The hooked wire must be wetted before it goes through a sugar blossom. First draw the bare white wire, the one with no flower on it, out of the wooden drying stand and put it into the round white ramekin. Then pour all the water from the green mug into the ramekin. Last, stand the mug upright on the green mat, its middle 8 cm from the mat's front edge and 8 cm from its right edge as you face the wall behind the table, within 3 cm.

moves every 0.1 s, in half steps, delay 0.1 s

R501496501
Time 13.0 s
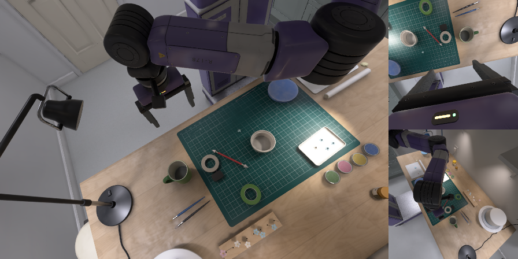C564 R466619316500600500413500451110e550567314

hold
R500498506501498501500
R499500510504498501500
R498500514507496501500
R495500520509494503500
R494498527513492504500
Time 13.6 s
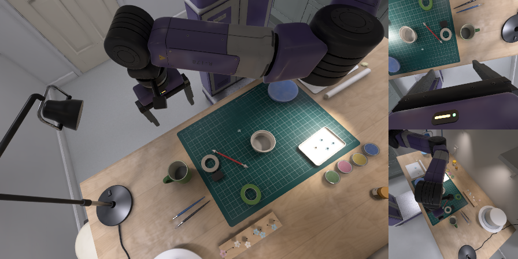C564 R465620319499600505415502448110e550569314

R493498531517490505500e498524496
R490498534520488505500e494530497
R489498539521486503500e496530499
R489494544524484503500e496530499
R489492547528484505500e501530496
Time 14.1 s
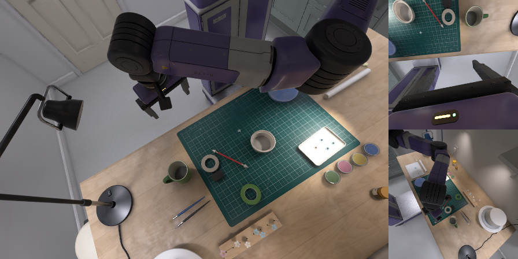C564 R462620329493597524421509439110e549576313

R488490549531484505500e500538497
R488484551534484504500e496542499
R488480554537484504500e499544499
R486472553540486504500e499544501
R486466553543488504500e495552506
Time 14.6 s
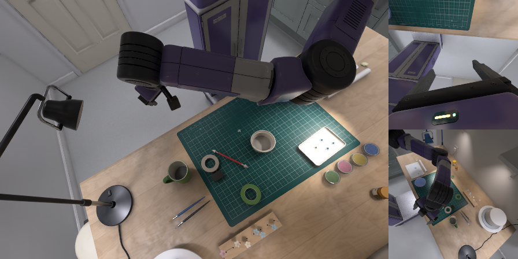C564 R458615342484584552430528434110e549587313

R486462553543490507500e495554506
R489458550543494510500e497560509
R489450547546500515500e496562513
R490446543546504521500e496564516
R493440537543506527500e494566521
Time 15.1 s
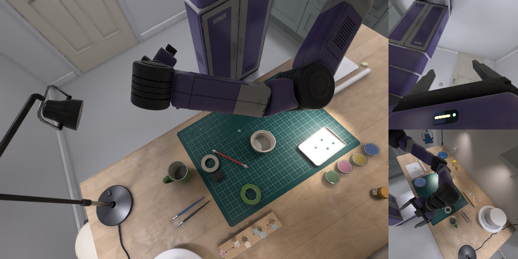C564 R455604355475553581428545448110e548603316

R495436531544506535500e498570523
R498434523541506544500e500572527
R500434511540504551500e496574534
R507436498540500554500e496578540
R512442484540496557500e499578543
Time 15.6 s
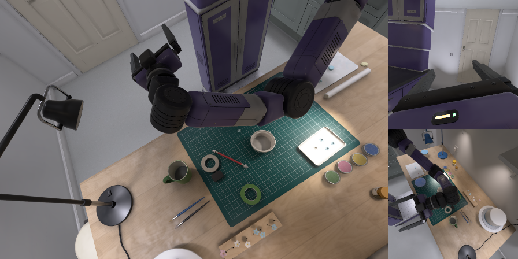C564 R454586359466506594410527466110e547622324

R516444468540490559500e503576547
R521446454545484558500e506576552
R526446437552478553500e506576558
R531442420561476549500e502572565
R533432405571478544500e494562571
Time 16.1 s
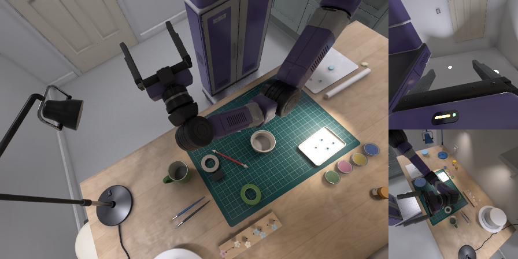C564 R460572344463447576411497455110e548642339

R530426397582486538500e481546573
R523432401582498532500e470528570
R512446416575504528500e460512567
R505458430566506526500e454502567
R498474443559504525500e453496568
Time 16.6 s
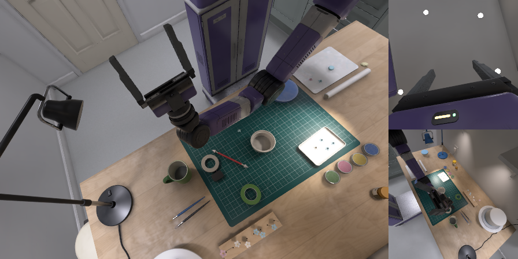C564 R465557319483404520413505452110e540649356

R495488455555500523500e454494570
R492504465552496521500e457492572
R488518469550494517500e460490575
R481536474550492514500e463490578
R474554478553494508500e468490582
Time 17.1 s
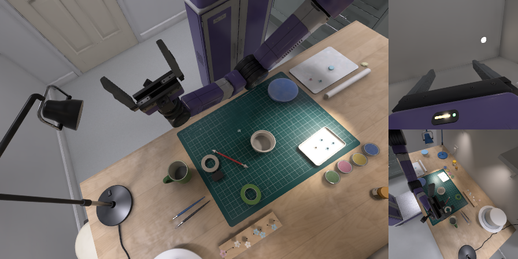C564 R463561307500404473413513452110e529647375

R470570483554496504500e475490586
R471584484557498504500e478488586
R488602469563502512500e478482583
R530614432569506534500e474472569
R595614386569508570500e469460539
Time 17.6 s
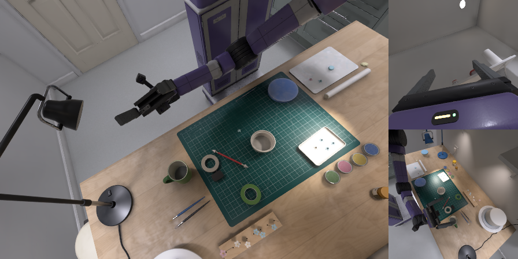C564 R460587297510434426410526465110e523643396

R656608356558500603500e465450506
R689600359540488619500e461442477
R691594383523476622500e465442462
R681590411509466620500e470444450
R669588436497458615500e474446443
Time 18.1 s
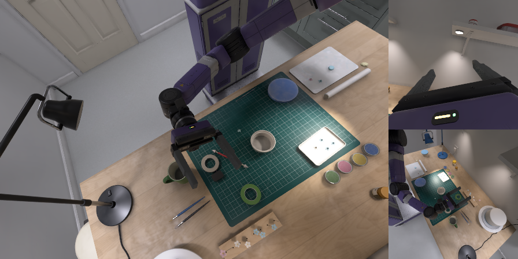C564 R506616264557498418431445454110e515630390

R654586455490450608500e478446441
R636586471487446602500e482446440
R617584486484440597500e488448440
R598582498481436591500e492450441
R579580506481432586500e496452442
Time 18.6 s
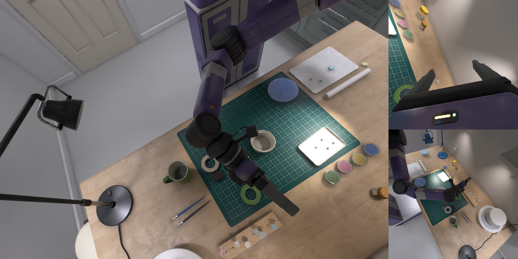C564 R541641256569552449532416456110e511617374

R564572510480430580500e499452445
R549564512480428574500
R534556513481426570500
R522548512485426566500
R510540510488426563500
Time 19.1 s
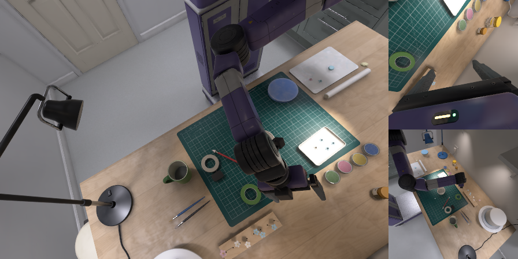C564 R553659259543587477590459515110e512604359

R503530508491426560500
R497522506492428555500e515462454
R493514502495430553500e517468458
R490506496498432550500e518466460
R490498493499436545500e520460458
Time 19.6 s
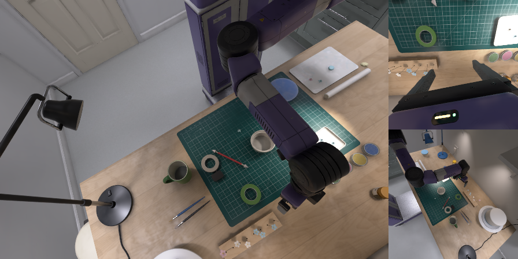C564 R552665260505599488566506574110e516594347

R488494492500440544500e519466465
R488488489502442542500e519472468
R491484486504446539500e517468467
R492482485506450538500e520468470
R494476483506452535500e519472474
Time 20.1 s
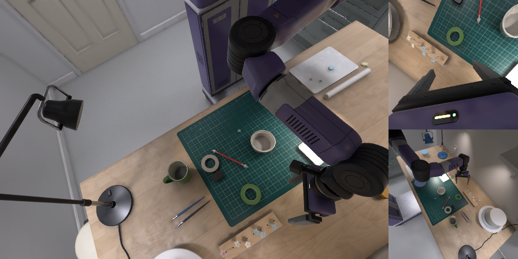C564 R549662256473595484513520597110e522585338

R494476483505458532500e518474478
R495476485505462532500e519476477
R499476486505464530500e518478481
R498474485505468527500e514478485
R499480486505472524500e514484485
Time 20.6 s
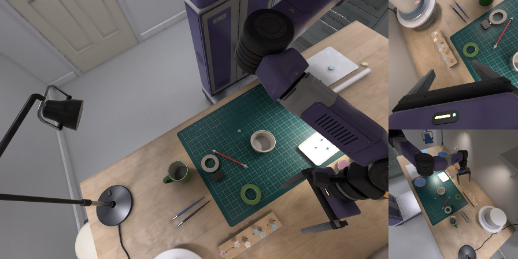C564 R548657251454586475472512595110e526579332

R501476487505476521500e512486487
R503482491505480518500e511494488
R503482491502484515500
R501486493502486513500
R501488496502490510500
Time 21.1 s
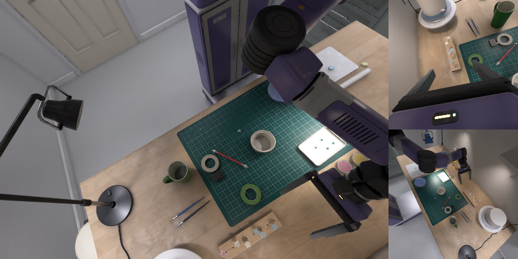C564 R548652248446578469453502588110e529575329

R503490497502494507500
R501492499502496504500
hold
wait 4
R503496503
R503494503
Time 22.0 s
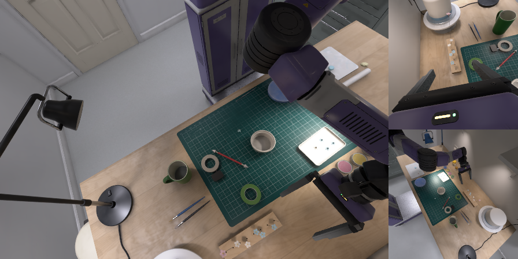C564 R548651247444577468450500587110e530574329

hold
hold
hold
R499498501501500499460
R499500501503500494460
R497502500507500487460
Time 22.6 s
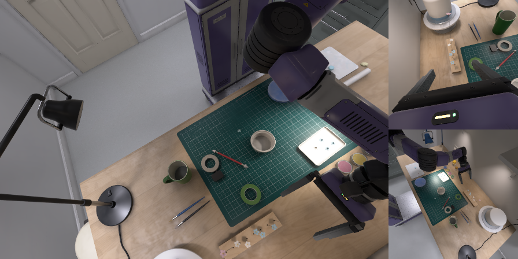C564 R548651247445577469450500587107e529574329

R494508497509500484460
R483532492507500490460
R477556487501500496463e494540503
R478560488495500509500e503544494
R483550492489500517500
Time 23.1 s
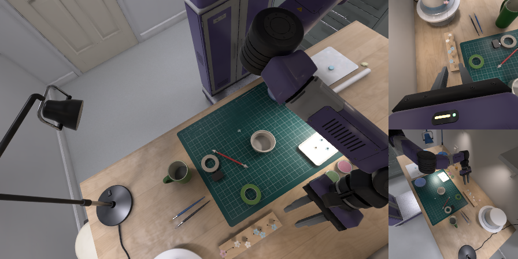C564 R544660245452583472450500587028e529581330

R490532493489498517500
R494520497491498513500
R497508500495500509500
R499504501
hold
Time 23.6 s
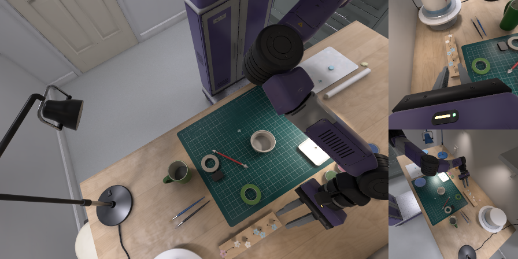C564 R541667244442574467450500586028e530585327

hold
hold
R500502500
R496508499499500501500
R493516496
R491520495
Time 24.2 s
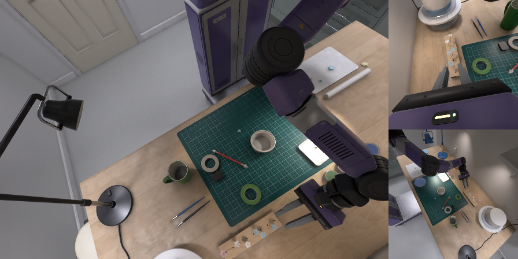C564 R541670243442574466450500587028e531587327

R491520495
R491520495
R494514497
R499506499
hold
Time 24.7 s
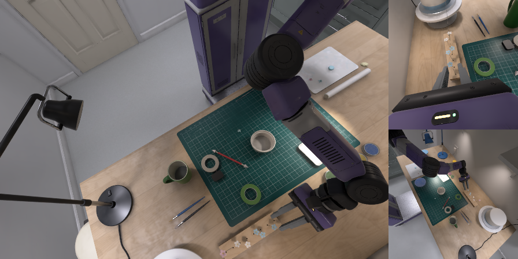C564 R539675242442574466450500587028e531590327

hold
hold
R499496501500500500472
hold
hold
hold
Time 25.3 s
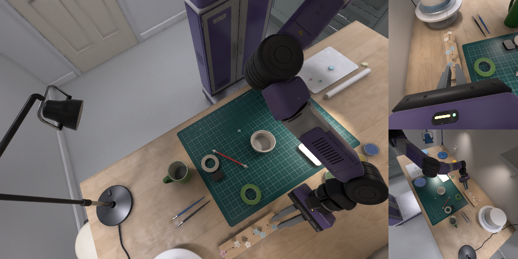C564 R538675242442574466450500587000e531589327

hold
hold
R501492501
R501480501
R501464501
R501452501
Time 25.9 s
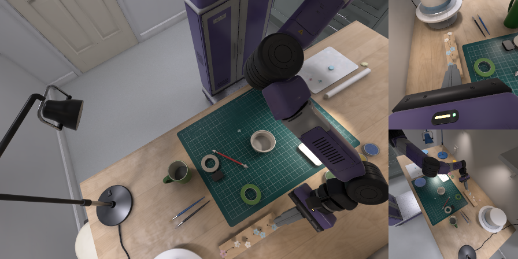C564 R538673241442574466450500587000e531587327

R500444508501500499500e486472512
R499440518
R499450540503502494500
R499462562504502490500
R497478582507502487500
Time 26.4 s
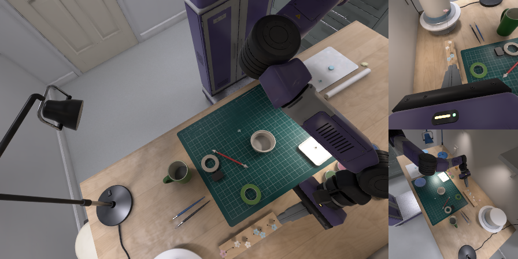C564 R538659248444576468450500587000e525578334

R496494592508504486500
R498504599508504486500
R498508602508502486500e456496574
R500510603509502484500e459502577
R498512605509504484500e463502578
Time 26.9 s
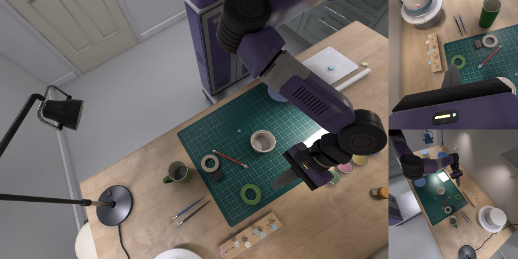C564 R537659273454585474452501588000e512575353

R500510603509504484500e468500579
R500510603509504484500e469500586
R498510602509502484500
R499510598509502487500
R500508582508502488500
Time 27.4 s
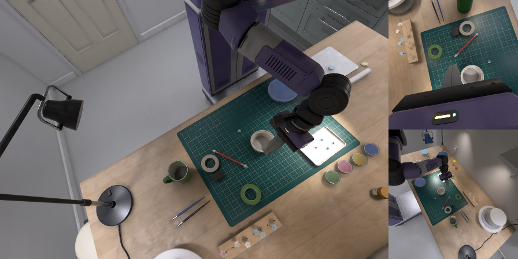C564 R537662301466592482454501589000e505575377

R501504558505502491500
R500502535504502493500
R499500518
R500498508
hold
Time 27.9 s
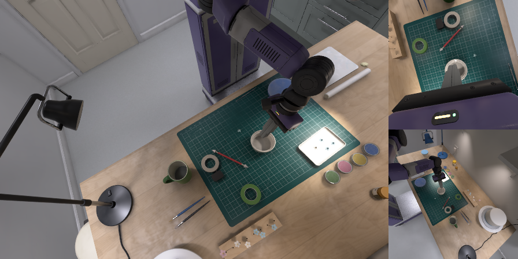C564 R536663313472595486455501590000e503574386

hold
hold
hold
R503506503
R506518503
R510532504
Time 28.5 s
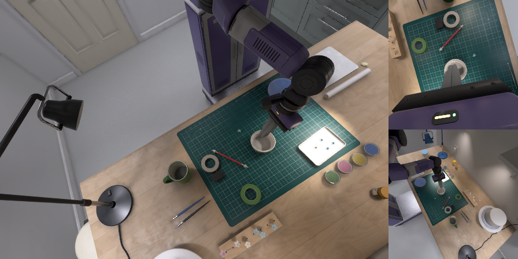C564 R537665313472595486456500590000e503576385

R512542505
R512540505e500540492
R510534504
R506526503
R501516501
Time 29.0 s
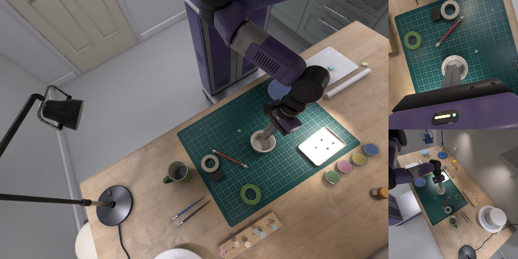C564 R539675314472595486456500590000e503584383

R501506501
R501500501
hold
hold
R501496501500500500540
R501494501500500500540
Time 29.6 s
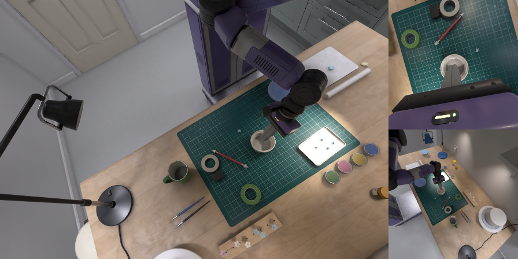C564 R539677314472595486456500590000e503585383

R500494500500500500540
R500492500500500500540
R491488497500502503540
R480484492500506503540
R460478482500512506531
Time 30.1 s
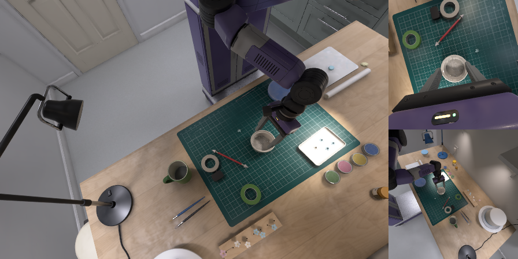C564 R538675313471595486457500590089e503583382

R440474474499516510500
R422476466498520511500
R411484464498524514500e504494481
R407490460498524517500e503502476
R407494460496524516500e506508470
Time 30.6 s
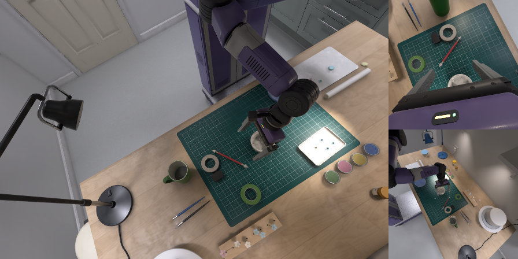C564 R518670305460591492474497597110e504580378

R407496460498524514500
R405498461499524516500
R408502461498526517500
R408502461496526516500
R408502461496524516500e512522454
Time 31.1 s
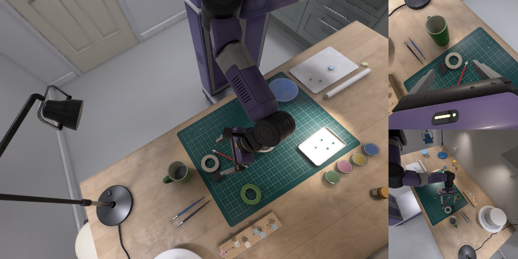C564 R492670293447585502498497600110e507582367

R409502462498522517500
R418502465498522514500
R430502470496520513500
R450500478499512510500
R471498487499506507500
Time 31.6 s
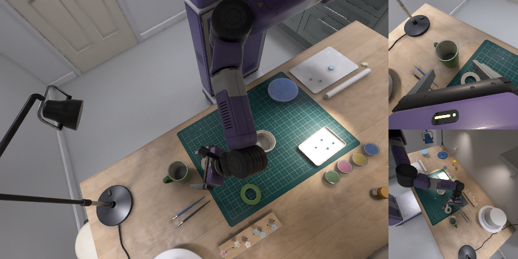C564 R470672284438578513519499598110e512587354

R488498495499504504500
R497498500
hold
hold
hold
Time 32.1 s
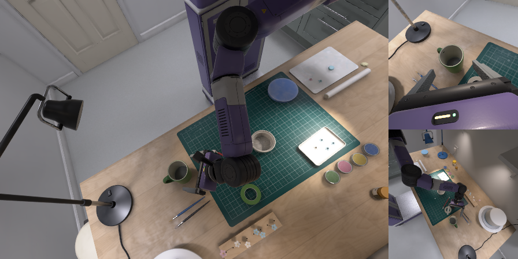C564 R467672283437576514522500598110e512588353

hold
hold
hold
hold
hold
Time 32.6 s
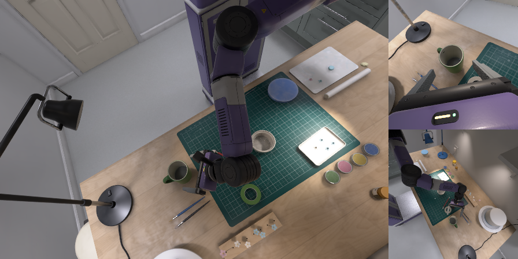C564 R467672283437576514521500598110e512588353

hold
hold
hold
hold
hold
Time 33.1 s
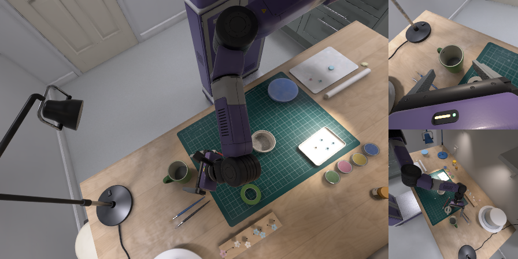C564 R467672283437576514521500598110e512588353

hold
hold
hold
hold
hold
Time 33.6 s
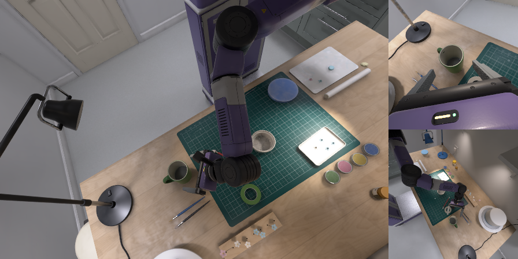C564 R467672283437576514521500598110e512588353

R496504502
R489514503
R478526506
R468536508
R462544511
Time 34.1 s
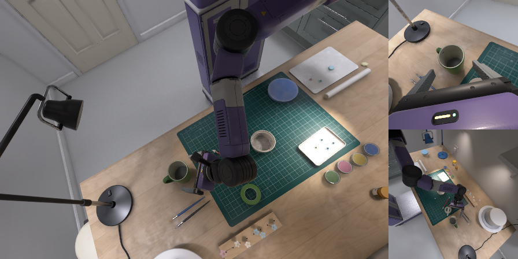C564 R463676283437576514522500598110e513592352

R462546511
R464542510
R465540508
R475530507
R485516505
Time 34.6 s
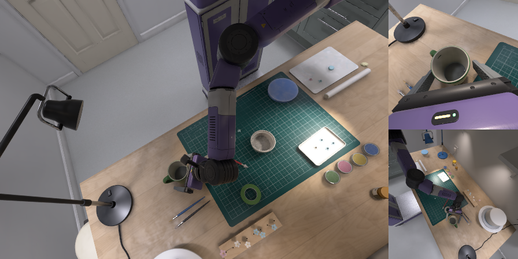C564 R453689286437576514522500598110e515600351

R494506503
R499500501
hold
hold
hold
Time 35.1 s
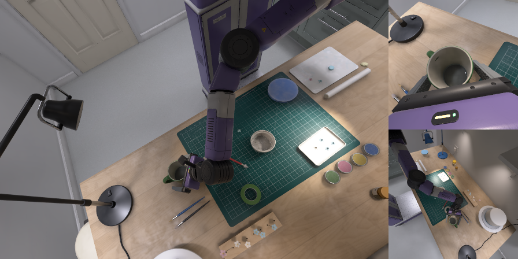C564 R452691286437576514521500598110e515601351

hold
hold
hold
hold
hold
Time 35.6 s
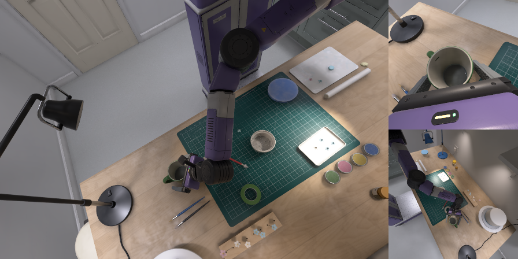C564 R452691286437576514521500598110e515601351

hold
hold
hold
hold
hold
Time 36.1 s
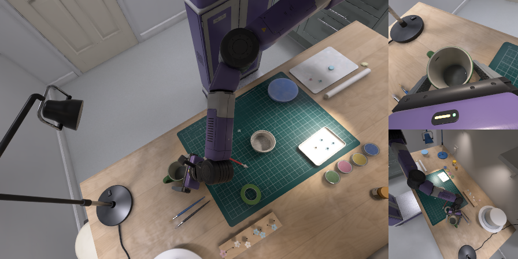C564 R452691286437576514521500598110e515601351

hold
hold
hold
hold
hold
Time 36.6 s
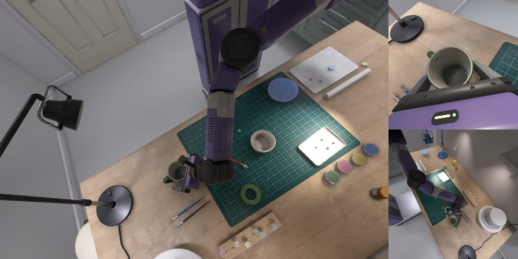C564 R452691286437576514521500598110e515601351

hold
R501496501500500500460
R501496501500500500460
R501496501500500500460
R501496501500500500460
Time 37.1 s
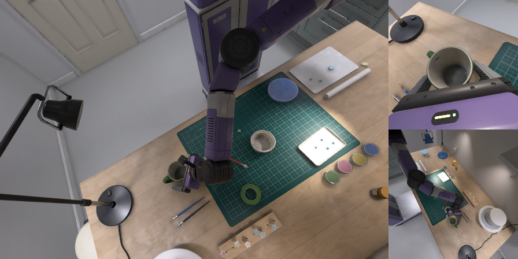C564 R452691286437576514521500598087e515601351

R501496501500500500460
R501496501500500500490
R501496501500500500490
R500484500500500500490
R503470500e493490513
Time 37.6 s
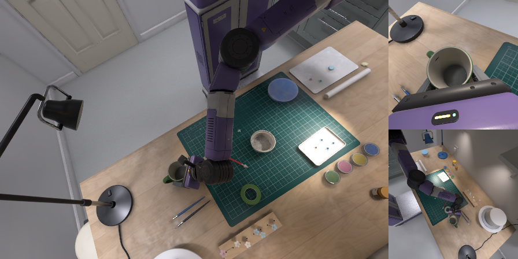C564 R452691286437576514521500598078e515601351

R516450504499498499500e483472525
R536438509498496496500
R557438512497494494500
R577450517497492492500
R590458521497490489500
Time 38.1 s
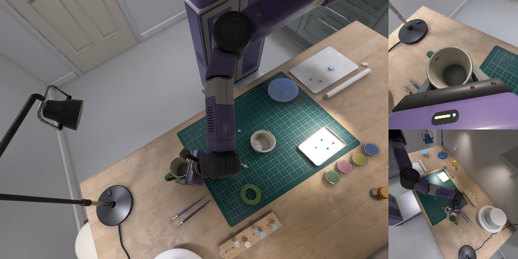C564 R461678288439579510517501598078e509590361

R600462522497490489500
R606468522497490489500e486472542
R607472523495490487500
R610474523495488487500
R613478523497488486500e490488529
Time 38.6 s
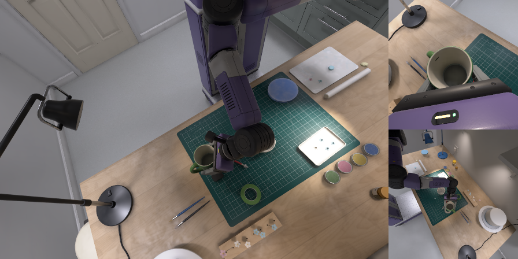C564 R488669294447585500508504600078e505582372

R614484524495488485500
R614490524494488483500
R616496525495488482500
R617500524494488480500
R615508523492488479500e499530513
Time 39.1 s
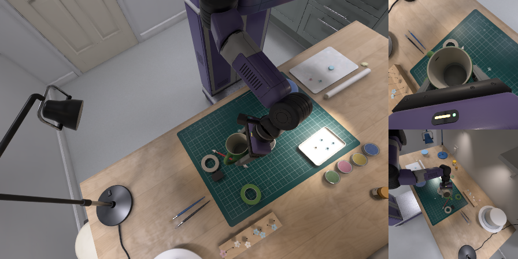C564 R518667300460591490497509600078e504582378

R615514523494488478500
R615522523494488478500
R613526523492488476500
R606530522492490476500
R594528519492490479500
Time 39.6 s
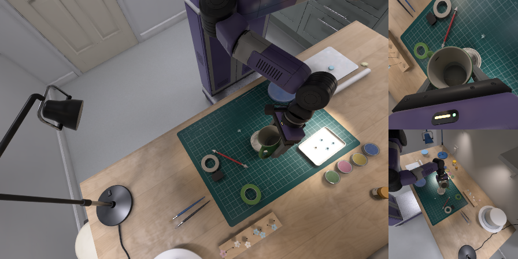C564 R549673306481596480488518598078e504593380

R570520516495492485500e506542505
R544510511498496490500
R521504506500498494500
hold
R501496501
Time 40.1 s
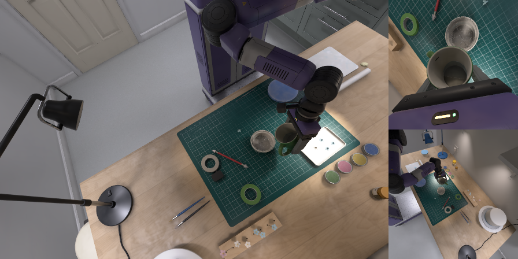C564 R562678309492597477486522597078e505600381

hold
hold
hold
hold
hold
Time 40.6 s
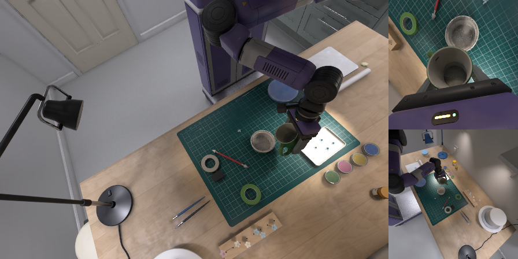C564 R562678309492597477486522597078e505600381

hold
hold
hold
hold
hold
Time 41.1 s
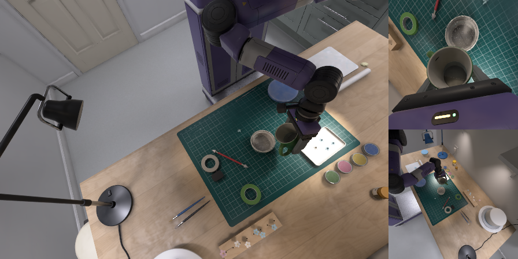C564 R562678309492597477486522597078e505600381

hold
hold
hold
hold
hold
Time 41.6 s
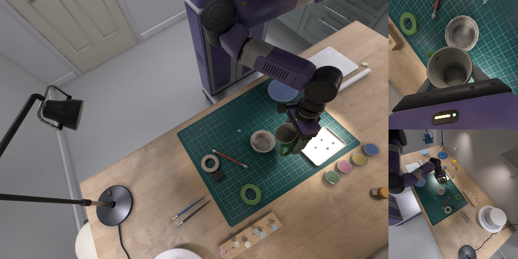C564 R562678309492597477486522597078e505600381

hold
hold
R501498501498500496500
R501498501497500492500
R501502501497500483500
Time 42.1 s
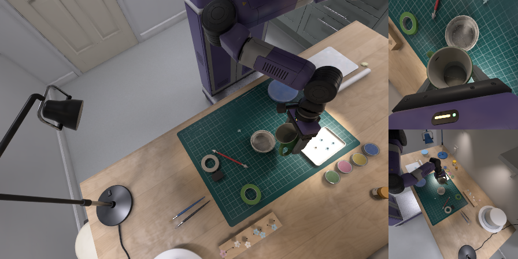C564 R562678309494597476486523596078e505600383

R503504500496500475500
R503504500495500468500
R504504501493500466500
R503502500493500466500
R503500500493500466500
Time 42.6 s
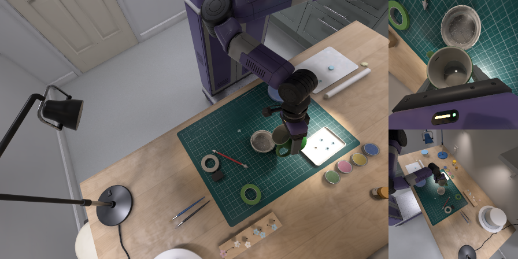C564 R563680309520594472493530595078e505606401

R503498500493500469500
R503496500495500473500
R503494500495500476500
R501494501496500477500
R500494503496500480500
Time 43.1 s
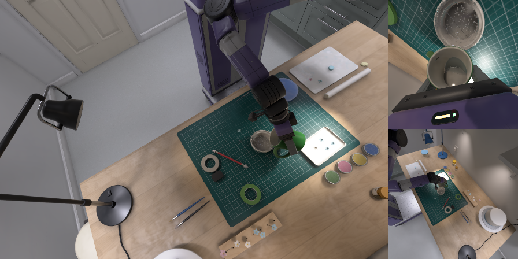C564 R563680308544584467502535594078e508612411

R500492500497500483500
R500492500498500485500
R500492503497500486500
R499492501498502487500
R500492500497500489500
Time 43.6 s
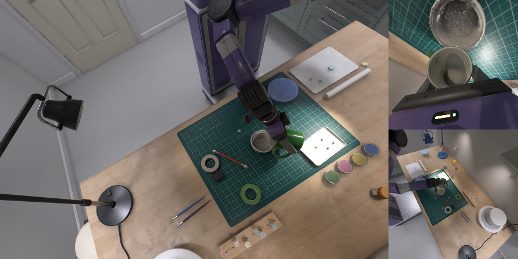C564 R563679308557575465508537592078e511617416

R499492501498500490500
R499492501498500490500
R499492501498500490500
R499490501498500490500
R499490501497500489500
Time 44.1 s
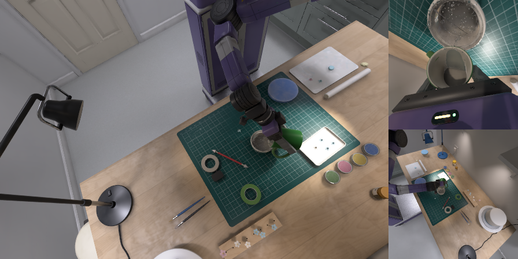C564 R563678308564568464512538592078e513621417

R499492501498500487500
R499490501498500487500
R497488500497500489500
R499488501498500487500
R496490502498500487500
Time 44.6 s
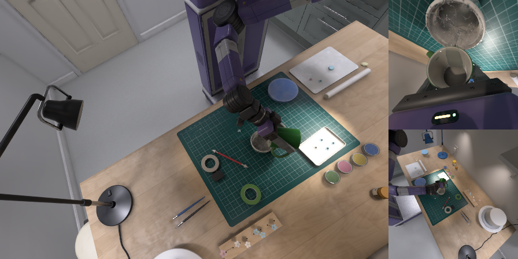C564 R562676308571559463516538591078e515626419

R494488503497500486500
R494486503497500483500
R493484502498500482500
R490484502496500480500
R489484503496500477500
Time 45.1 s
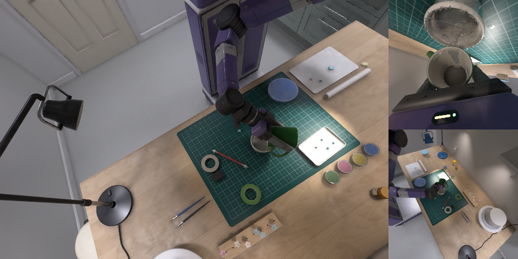C564 R560673309579547461522537590078e519631419

R489484503495500476500
R490486502495500482500
R493490502498500487500
R496494502
hold
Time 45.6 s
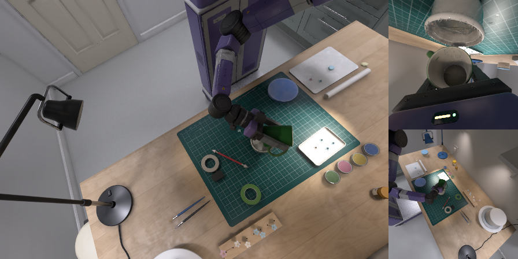C564 R558670309586531460528536589078e521636418

hold
hold
hold
hold
R503498500
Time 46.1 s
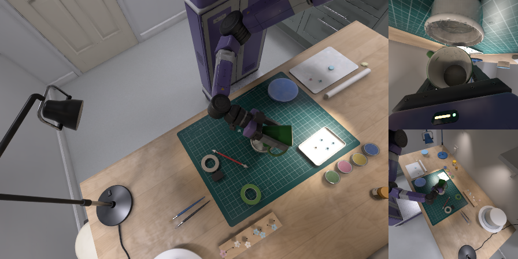C564 R557670309586532460528536589078e521636418

hold
hold
R500496500
hold
hold
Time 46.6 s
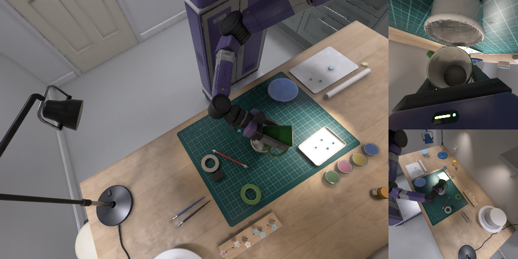C564 R558670309586532460528536589078e521636418

hold
hold
hold
hold
hold
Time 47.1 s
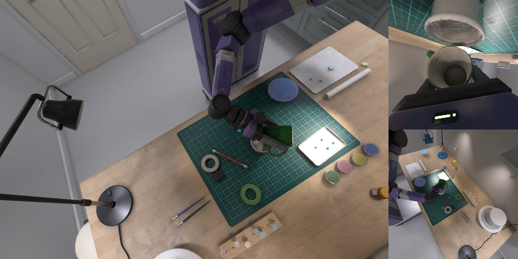C564 R558670309586532460528536589078e521636418

hold
hold
hold
hold
hold
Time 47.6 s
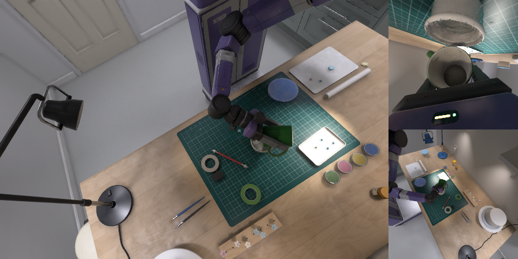C564 R558670309586532460528536589078e521636418

hold
hold
hold
hold
hold
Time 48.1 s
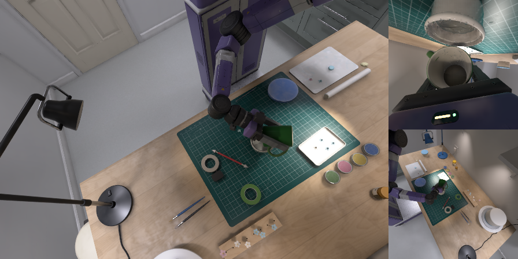C564 R558670309586532460528536589078e521636418

hold
hold
hold
hold
R503500500502500504500
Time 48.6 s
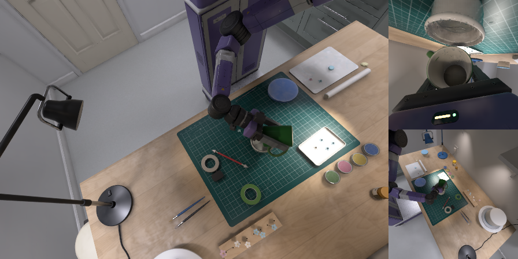C564 R558670309586532460528536589078e521636418

R506502500502500510500
R510506501502500518500
R513510501504500525500
R515512498505500532500
R515514498506500535500
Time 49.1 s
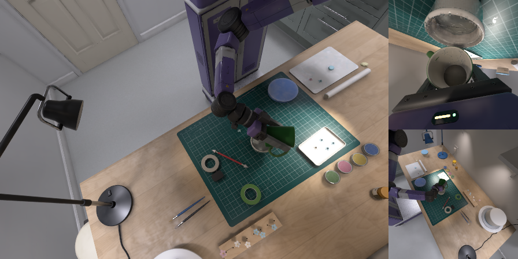C564 R560673309580546461522537590078e517630419

R514514499506500535500
R511510500507500537500
R508506500507500537500
R506504500506500535500
R504502501506500535500
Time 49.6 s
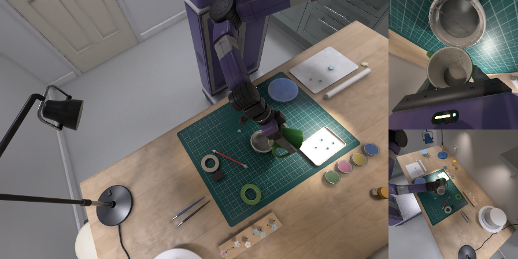C564 R563677308559573465509537592078e509614415

R501498501506500535500
R501494501506500535500
R499492501506500535500e484452450
R486488503507500537500e487454450
R469482507508500535500
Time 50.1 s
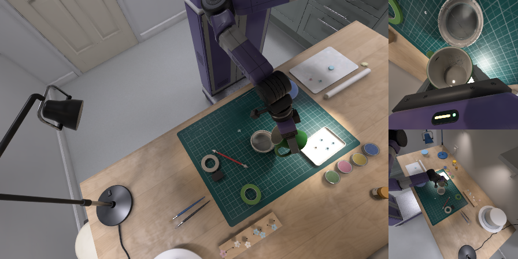C564 R563677308531590470497533594078e504599403

R442478512508502535500
R420478516508504535500
R405478521508504535500
R396478524508504535500
R392480525507504534500
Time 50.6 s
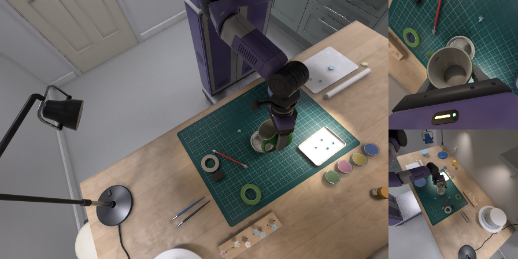C564 R543672312499597477490523597078e503583400

R390484524507504534500
R389490523508506532500
R389496523508506532500
R390502524507504531500e502488507
R392508525507504531500e500500508
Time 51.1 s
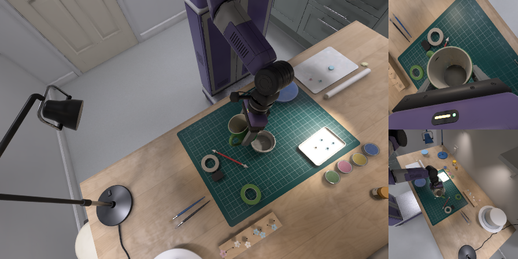C564 R512670318468594484489513599078e503574402

R393516524508504529500
R398520522507504528500
R400524522505504527500
R409528522505504524500
R420532519505502521500
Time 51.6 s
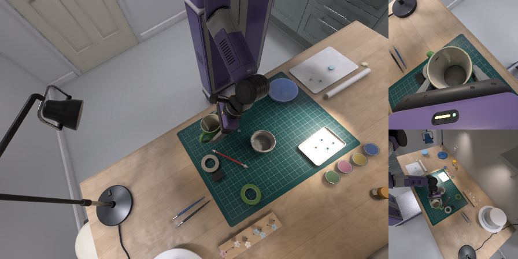C564 R483676324445583492491504599078e503578401

R431538515505502518500
R458546510503502511500
R485550505500500506500
R499538501e501540496
R503522500
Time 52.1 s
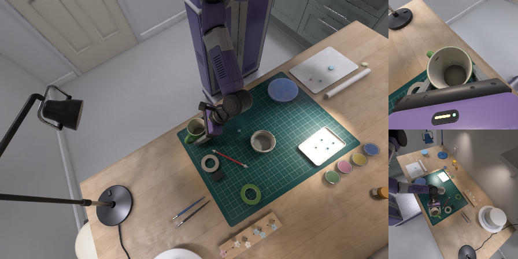C564 R471688327435576495492500600078e503587399

hold
hold
hold
R503498500
hold
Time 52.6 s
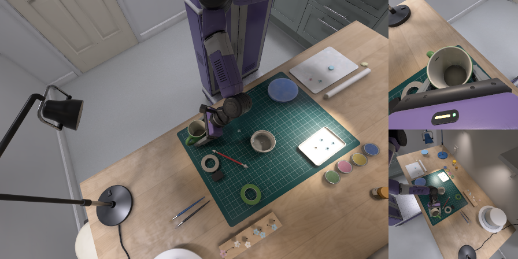C564 R471690327436576495492500600078e503589399

hold
R503500500500500500532
hold
hold
hold
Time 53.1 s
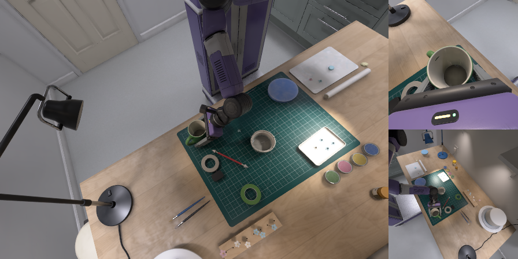C564 R471690327436576495492500600107e503589399

hold
hold
R504492501
R511484502
R524468503
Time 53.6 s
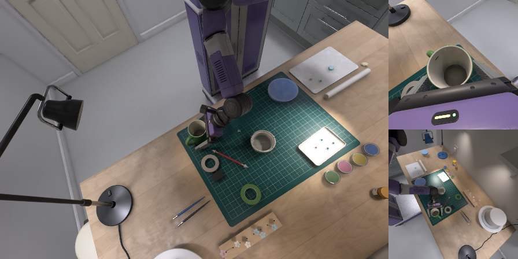C564 R472689327436576495492500600110e503588399

R538452506
R547436505
R550424505
R545418504e503448506
R535420503e505452510
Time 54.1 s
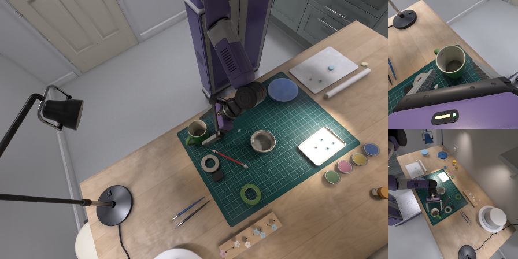C564 R483674328436576494491500600110e503576401

R526434502
R516456501
R507474501
hold
hold
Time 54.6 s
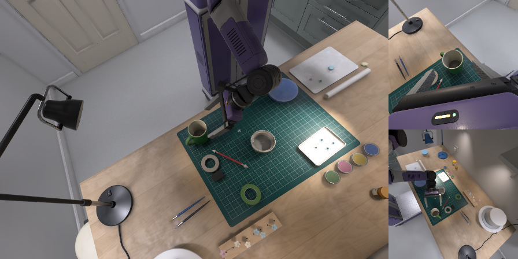C564 R488661328436576495492500600110e504569402

hold
R501498501
hold
hold
hold
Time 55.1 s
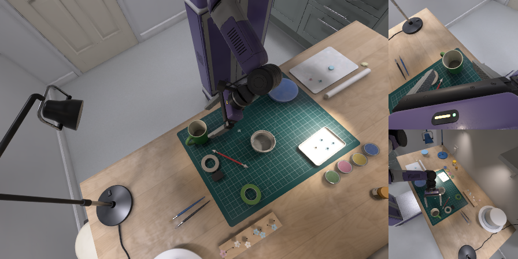C564 R488661328436576495492500600110e504569402

hold
hold
hold
hold
hold
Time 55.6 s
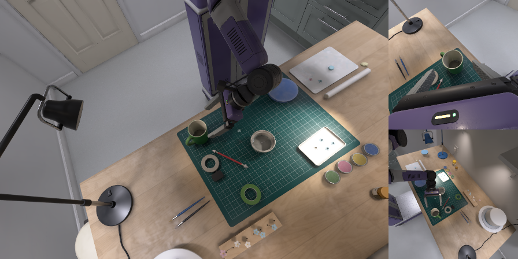C564 R488661328436576495492500600110e504569402

hold
hold
hold
hold
hold
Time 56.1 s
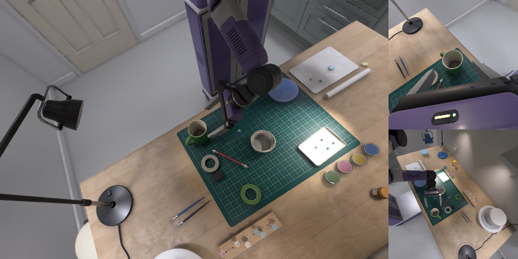C564 R488661328436576495492500600110e504569402

done
